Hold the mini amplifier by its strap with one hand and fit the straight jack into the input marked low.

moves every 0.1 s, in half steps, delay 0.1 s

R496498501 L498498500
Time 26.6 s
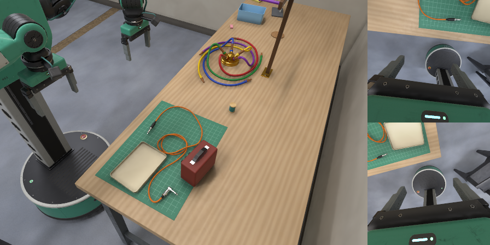C549 R409633378500600500445500416110e344596314 L453650469499600501446500416110e437566556

hold
L500496502
L505494505498498498500
L510492508
L517488513497498496500e492500512
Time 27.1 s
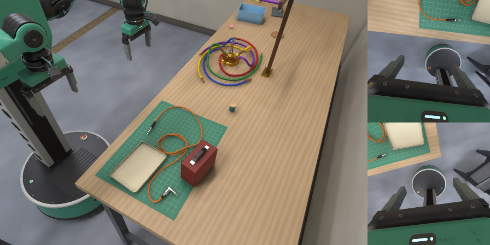C549 R409633378500600500445500416110e344596314 L454650470500600500446500416110e437567558

L521486517495498497500e487500518
L524484520493498497500e486506525
L529482525493496495500e484510527
L533482529493496495500e483512529
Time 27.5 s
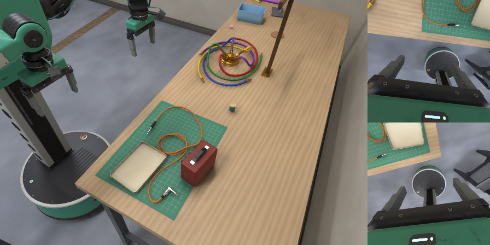C549 R409633378500600500445500416110e344596314 L459648473501600496447498415110e434568563

L536482530491496495500e481516532
R498498498 L538480534489496494500e478522536
L539480538489496494500e478526538
L539482540489496494500e478530538
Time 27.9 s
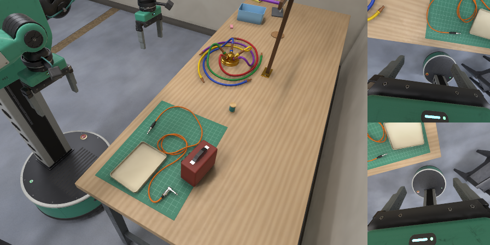C549 R409633378500600500445500416110e344596314 L468644480505599489450493414110e429573571

L539486540487498494500e480534536
L540490542487498494500e480540536
L540492542487500494500e481546534
L539498540485500495500e483550531
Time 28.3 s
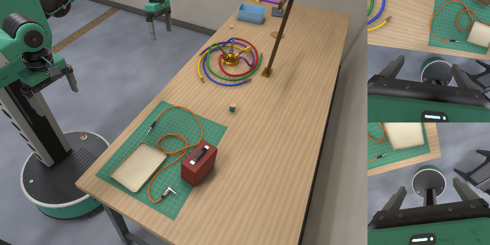C549 R409633378500600500445500416110e344596314 L477641489509597479451486414110e424582581

L539504536485502496500e488552526
L536510532485504496500e495558519
L535516526485504496500e497564517
L536522520485506496500e504568510
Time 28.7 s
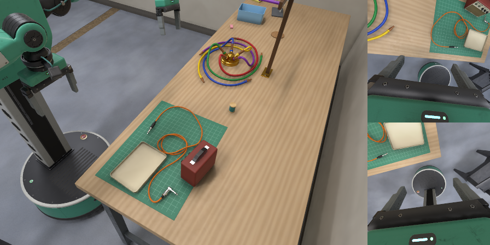C549 R409633378500600500445500416110e344596314 L487642497512594467449477417110e421595587

L535528512485508496500e511572502
L531530501485510496500e517570495
L531532489485512496500e522578488
L530534476487516496500e531578478
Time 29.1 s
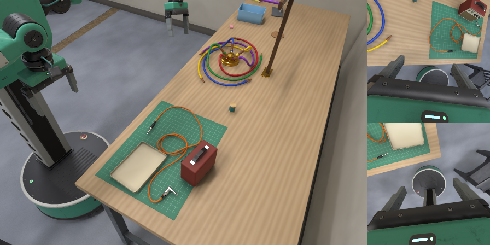C549 R409633378500600500445500416110e344596314 L495648500511589455444468424110e422610588

L528532465487518494500e537572467
L528528451489520494500e538566463
L526528441491522493500e545556454
L525518431492524491500e548546447
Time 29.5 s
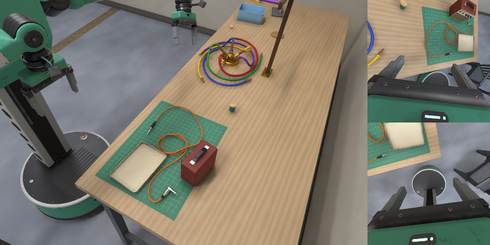C549 R409633378500600500445500416110e344596314 L503656492506583445433463436110e429624582

L524514425492524489500e549538443
L521510421494524489500e550528439
L518504418496526487500e552518434
L518498416500526486500e549506433
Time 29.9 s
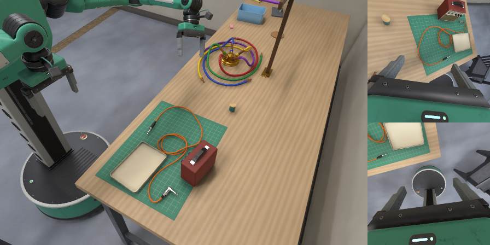C549 R409633378500600499445500416110e344596314 L509660476501580440420465452110e440632570

L516496418502526486500e549498431
L517492420501524484500e545494431
L515488424503522483500e541484434
L514486431505522483500e539476434
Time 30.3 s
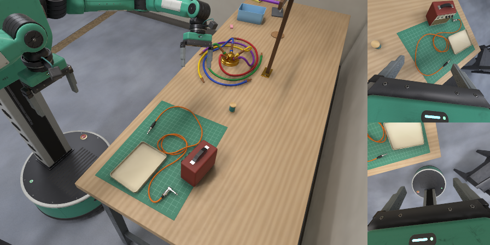C549 R409633378500600500445500416110e344596314 L513660457497580440408474470110e450632556

L515482434507522483500e535472435
L514480441509520482500e532466438
L513478447509518482500e527464443
L514476453509516482500e523464445
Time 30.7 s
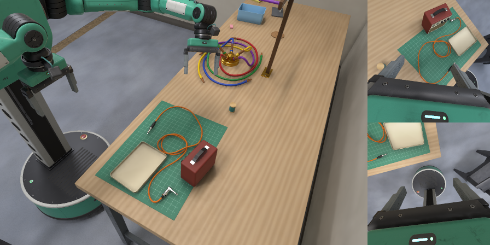C549 R409633378500600500445500416110e344596314 L517657443497583445402487486110e457626542

L513474459509516482500e518468450
L512472463509514482500e516466453
L511472468507512484500e513466457
L510474474508510486500e512468463
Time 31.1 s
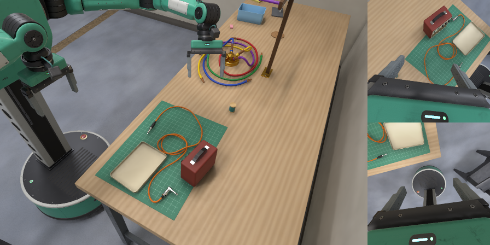C549 R409633378500600500445500416110e344596314 L521652433502587451400501498110e461618532

L508476478508508486500e508472466
L507478483506508489500e505476471
L506478487505506491500e505478473
L505484491503504493500e503486481
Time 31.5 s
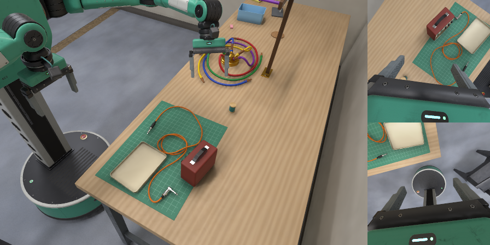C549 R409633378500600500445500416110e344596314 L523648428507589455401510505110e463611526

R498498500 L503488493503502495500
L499492496502502498500
hold
hold
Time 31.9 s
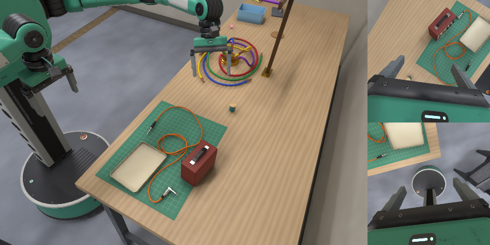C549 R409634378500600500445500416110e344596314 L525645426509590457401513508110e463608524

hold
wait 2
L494496501
hold
L494496501
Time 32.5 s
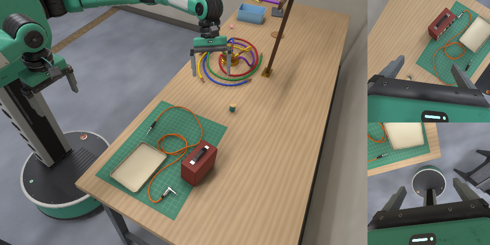C549 R409634378500600500445500416110e344596314 L524645426509590457401513508110e463608524

hold
hold
hold
R496504501 L498502498
R496514501e502520500 L498514498e503518491
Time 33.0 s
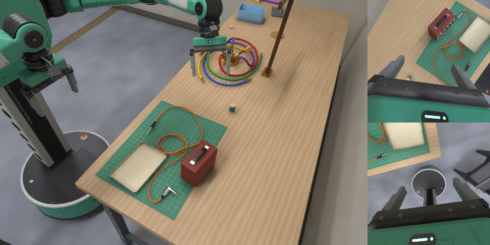C549 R409634378500600500445500416110e344596314 L524645427509590457401514508110e463608524

R498528498e502532500 L496528501e501532492
R498540498e500540500 L498540500e501540494
R498546500e500546500 L498544500e501544494
R496544501e502548500 L496542501e501546494
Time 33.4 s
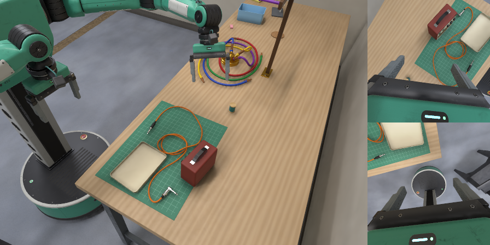C549 R409641377500600500445500416110e344601314 L524653426509590457401513508110e463614524

R496536501e502542500 L496536501e501540494
R496534501e502538500 L496534499e501536492
R498532500e502534500 L498528498e500532490
R498528500e500532502 L498524500e501532492
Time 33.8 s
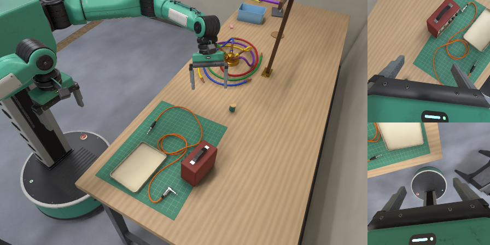C549 R409650378500600500445500416110e344610314 L524662426509590457401513508110e463623525

R498532500e500538502 L498532500e501538494
R496540501e500546500 L496540501e501546494
R498544498e500546500 L496542499e501546494
R498542498e500546500 L498542500e501546494
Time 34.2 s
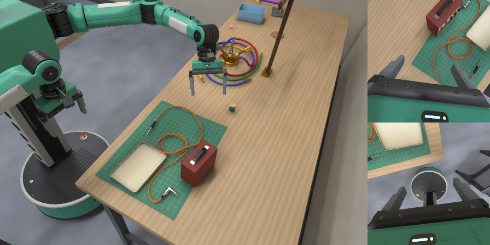C549 R409659378500600500445500416110e344619314 L524670426509590457401514508110e463631524

R498540500e502546500 L498540500e501546494
R496536501e502542500 L496536501e501542492
R496528501e500536502 L496526499e501534492
R498512500e500522502 L498510498e503522493
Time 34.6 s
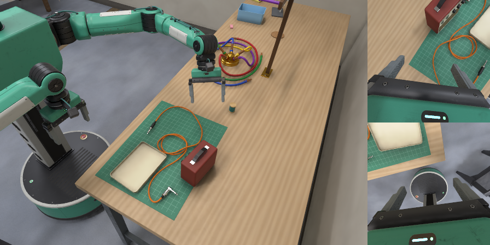C549 R409667378500600500445500416110e344628314 L524679427509590457401513508110e463641524

R498502500
hold
R496500499
L496500501
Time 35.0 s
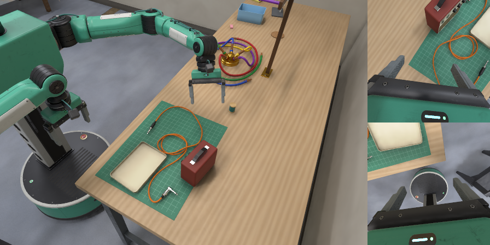C549 R409668378500600500445500416110e344630314 L524680426509590457401514508110e463643524

R498500500500500500496
R506506509500506500500
R520514519498514498490
R534524533496524499500
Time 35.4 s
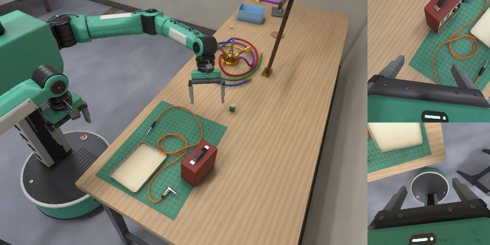C549 R410669379500600499442499418098e345631315 L524680426509590457401514508110e463643524

R544530543496532499493
R549534548495534497500
R549536548495536497492 L498498500
R549536548495536497500
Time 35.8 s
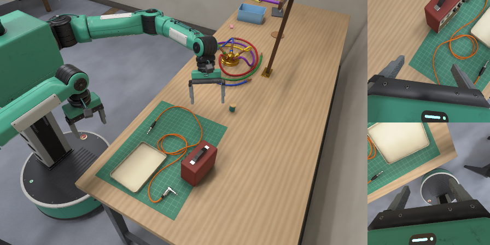C549 R421677388501600496425497434084e356631322 L524680426509590457401513508110e463643524

R549534548495536497493
R549534550496536499500
R549536550496536499493
R549536548495536497500
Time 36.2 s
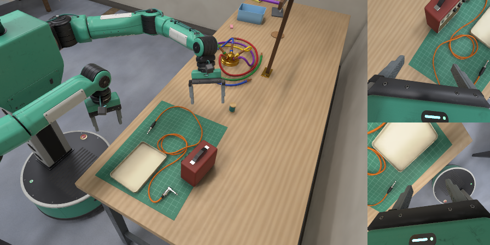C549 R432685399499600492409496458069e370633333 L524680427509590457401513508110e463643524

R549534548495536497493
R549534548493534497500
R549536548493534497493
R549534548495536497500
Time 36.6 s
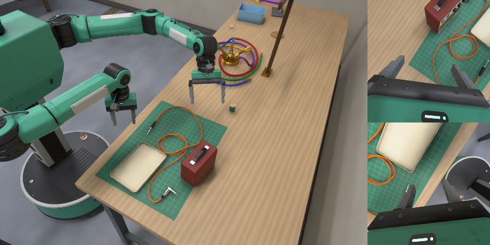C549 R444693410498599487401496485055e381636347 L524680427509590457401513508110e463643524

R549534548495536497492
R549534548495536497500
R549534548495536497493
R549534548495534497500
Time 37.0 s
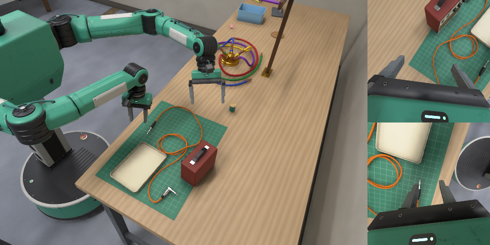C549 R456701421495599485401497514040e390640364 L524680427509590457401513508110e463643524

R547532547495534497497
R539526540495528497500
R529520529497520496500
R515512516499512496500
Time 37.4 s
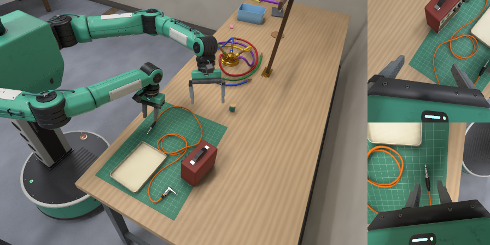C549 R466708431492598483407499536038e396645383 L524680427509590457401513508110e463643524

R505502503
hold
R498498500500500500500
R496498501
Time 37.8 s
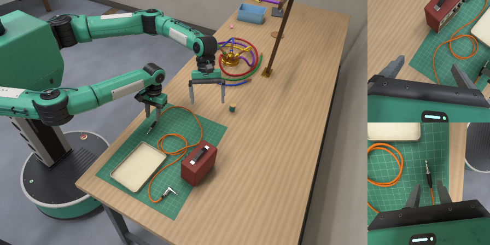C549 R468709432493598483408500540038e396647387 L524680426509590457401513508110e463643524

R496498501500500500497
R495512497
R495534493500500500497
R495542493
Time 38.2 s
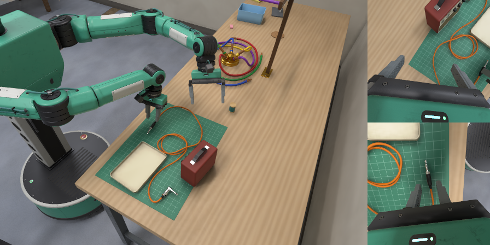C549 R467712432492598483408500540031e396647387 L524680427509590457401513508110e463643524

R495536495500500500495
R495528495
R493524495
R495516497
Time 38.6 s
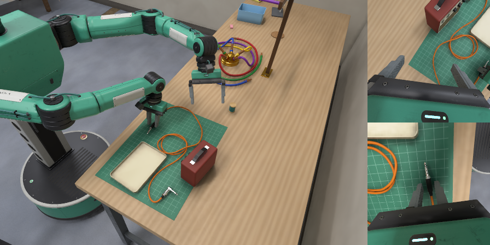C549 R467720431492598482408500540026e396652387 L524680427509590457401513508110e463643524

hold
hold
R496498499500500498473
hold
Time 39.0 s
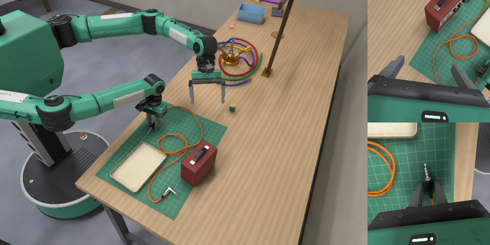C549 R467722430492598482408500540026e396653386 L524680427509590457401513508110e463643524

R498498498500500500500
hold
hold
hold
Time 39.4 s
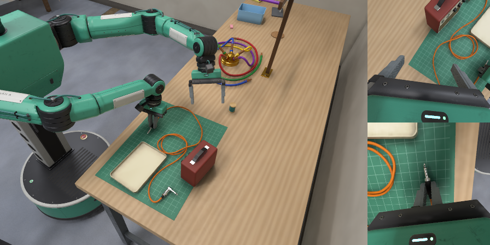C549 R467722430492598482408500540012e396653386 L524680427509590457401513508110e463643524

hold
hold
R496496499
R494494499
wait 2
R498494498
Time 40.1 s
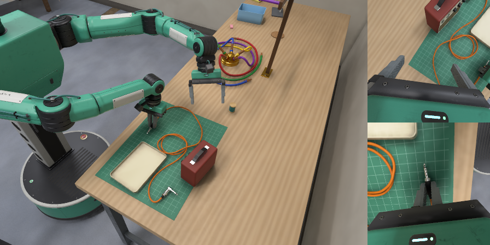C549 R466721430492598482408500540012e396653386 L524680427509590457401513508110e463643524

R497476496500498498500
R501456494499494496500
R506450489498484490500
R509454482495474485500
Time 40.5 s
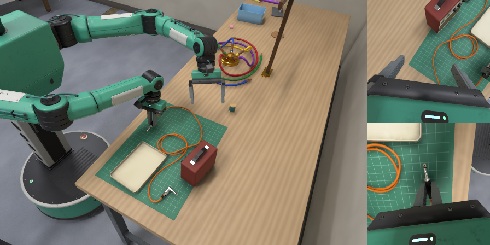C549 R467715429495598482407503537012e396650384 L524680427509590457401513508110e463643524

R511456480495468483500
R512458478497468480500 L495498497500500498492
R516462475499470480500 L495500481500508498500
R518464473499470482500 L493502461500516498486
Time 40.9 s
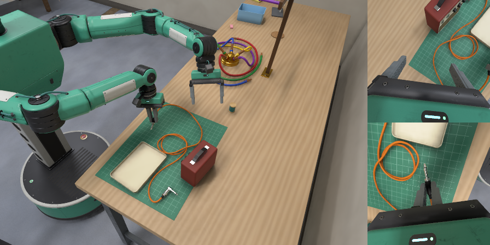C549 R470706425514597479402517513012e394642376 L524680426509590456401514509102e463643524

R519466470501468482500 L491504439500522498500
R519468468502468479500 L489506427499528496485
R518476473502470479500 L488506421499532494500
R516482477503470481500 L488506421499532494485
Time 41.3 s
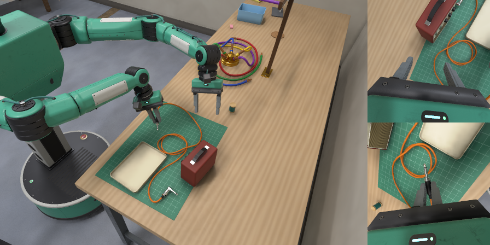C549 R475699418533593485406531490012e390637365 L523682412502589455405516528073e465645512

R517486479505468481500 L489506423499532496500e494500406
R516490477507470481500 L489506423499530496487e489496400
R518492475509470482500 L489506423499530494500
R520496474509468484500 L490506429499528496493
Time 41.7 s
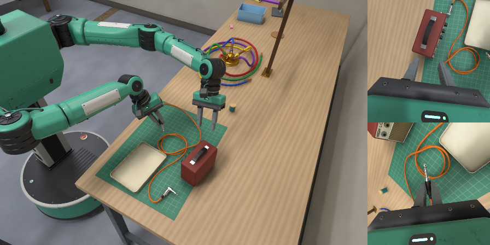C549 R479697413548588498416545470011e385638354 L521684395493589455415519550045e464645493

R523496472511468482500 L491502447499522496500
R523498470513470482500 L490502463499514496500
R524502465511470484500 L493500483500506498500
R528504461511470484500
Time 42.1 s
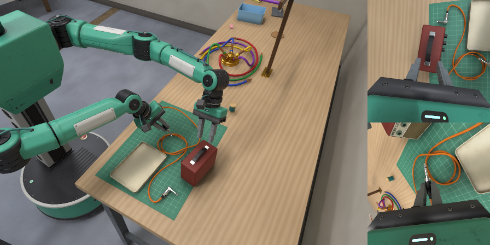C549 R485697407556581518431558455011e379645344 L519685384488589456424521562038e460644475

R529506458511470484500
R530506460511472484500
R522506466508478486500
R514504477506484489500
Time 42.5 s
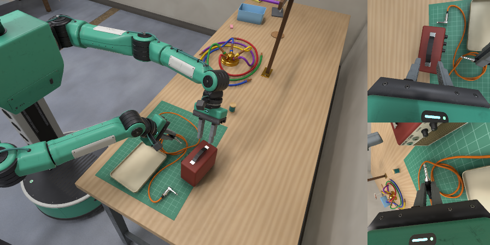C549 R492699398559572537449568448011e375655339 L520685383488589456424521562038e459644473

R506500489
R499500496500498498500
hold
hold
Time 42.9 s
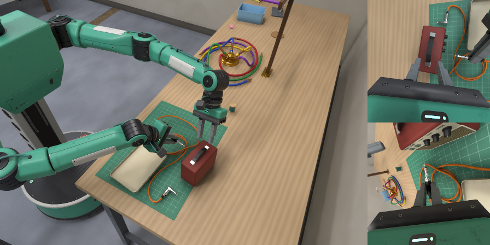C549 R493700395559569541455571446011e374660338 L520685383488589456424521562038e459644473

R498496500
hold
R508500501 L495506495500502500497
R529506501500498502500 L494522487
R538510499 L491532483500502500497
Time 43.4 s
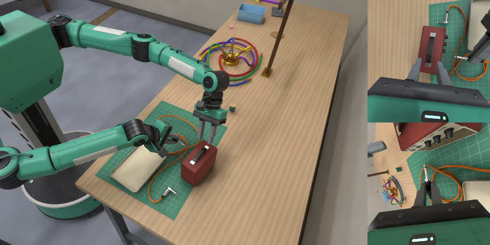C549 R495700395559569541455571446011e375660339 L519687382488589456425521563035e459644472

R534508498 L492528487
R524502496 L492520489498500500495
R513498494 L490516492
R507498493 L491512493500500498500
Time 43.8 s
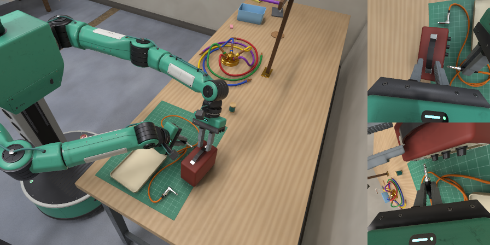C549 R503702395558570542454570446011e380662347 L519693379487588455425521563027e457648468

L493506497
hold
hold
L494498501500500500474
hold
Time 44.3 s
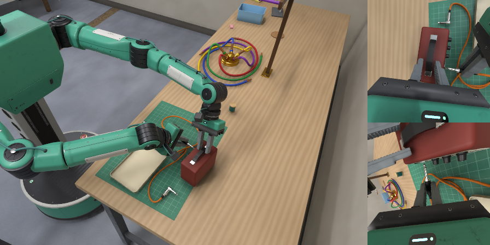C549 R504702394558570542454570446011e381662348 L519695378487589455425521563027e457649468

hold
hold
hold
L494498503
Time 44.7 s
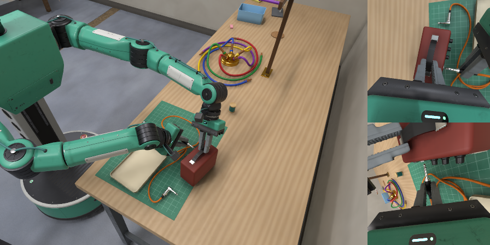C549 R504702394558570542454570446011e381662348 L519695378487589455425521562014e457649467

hold
hold
hold
R502496500500504498500
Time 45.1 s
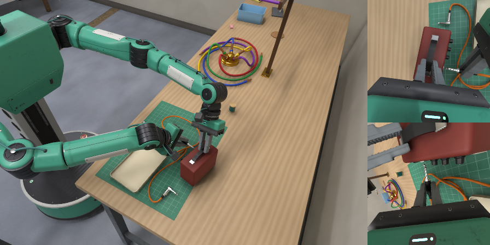C549 R504702394558570542454570446011e381662348 L518695378487588455425521562014e457649467

R506496499502508498500
R508496497500506498500
R510496490500504500500 L496502503
R512496486 L494502503
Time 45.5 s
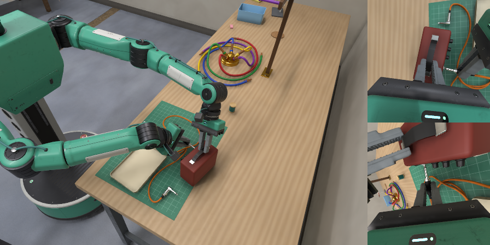C549 R505702393561569539453571447011e381662349 L518695378487588455425521563014e457649467

R516498485 L494504503
R516500485 L493504505
R517500483
R519498480
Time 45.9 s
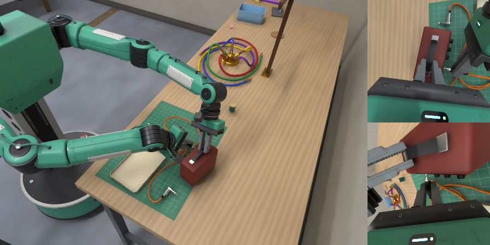C549 R508702390560570540452571448012e383662352 L518695378488588455425522562014e457649468

R521498478
hold
hold
hold
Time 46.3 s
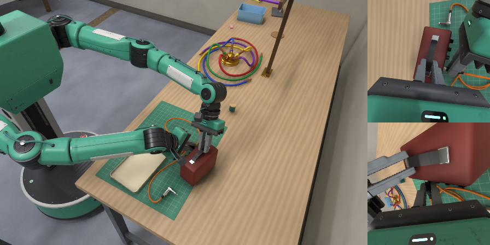C549 R510702389559570540452571448012e385662356 L518695378488588454425522562014e457649468

R503498493 L492502503
R500498498 L492500503
R496498501 L494498503
R492498503
hold
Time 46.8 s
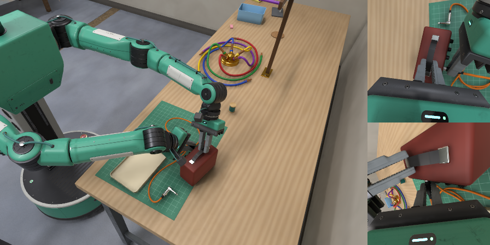C549 R510702389560569540452571448012e385662354 L518695378488588455425521562014e457649468

hold
R492498503498498498513 L496498503
hold
R494498503500500500500
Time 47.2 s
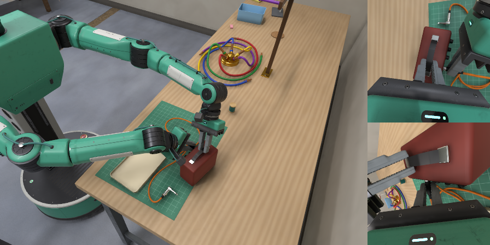C549 R510702389561569539453571448013e384662354 L518695378487588455425521563014e457649468

hold
R494496499 L496496503500500498516
R483484493
R471470487500500500516
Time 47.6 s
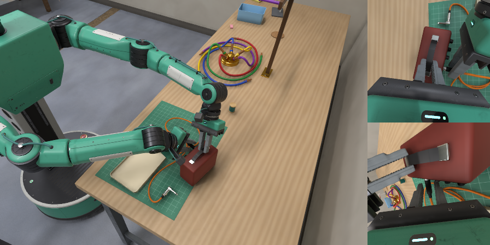C549 R510702389560569539453571448025e384662353 L518695378487588455425521563016e457649468

R459464489
R450462492500500500529 L494496503
R441460500 L496482511
R436460507500498500513 L496464521500500500514
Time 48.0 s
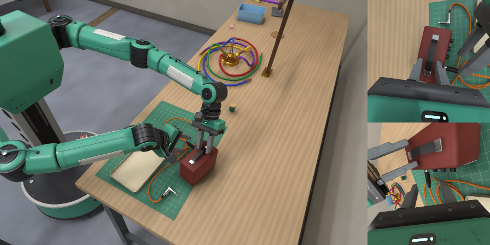C549 R502695387561569539453571448062e378658343 L519694379488588455425521563030e457649468

R446468507 L491454530
R462478505 L486450537500500500522e514478546
R480488503e492492491 L480450546
R492494503 L472452549500500502511
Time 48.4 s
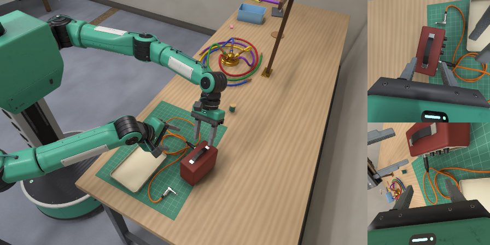C549 R491688388561569539453571447075e371654333 L518686384488589455425522563065e461645478

L475460543
L481472530
L488484514
R496498499
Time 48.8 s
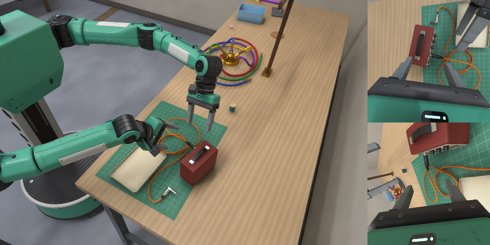C549 R490688388560569539453571447075e370653333 L513677393488589455425521563076e464642492

L496498499
hold
hold
hold
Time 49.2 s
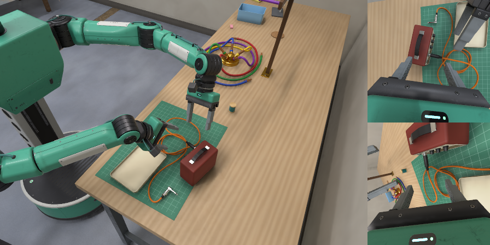C549 R490688388560569539453571447075e370653333 L513677394487589455425521563076e464642492

hold
hold
hold
hold
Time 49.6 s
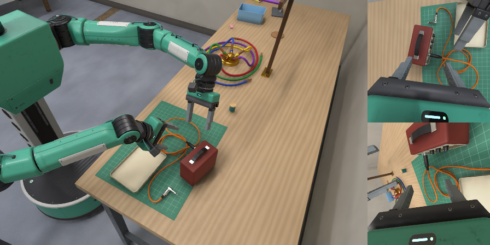C549 R490688388560569539453571447075e370653333 L513677394487589455425521563076e464642492

hold
hold
hold
hold
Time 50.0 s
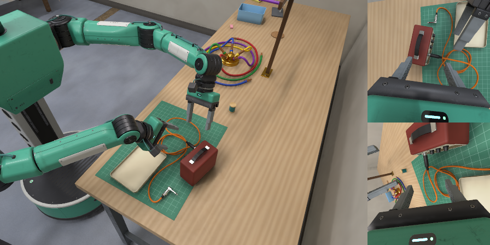C549 R490688388560569539453571447075e370653333 L513677394487589455425521563076e464642492

done
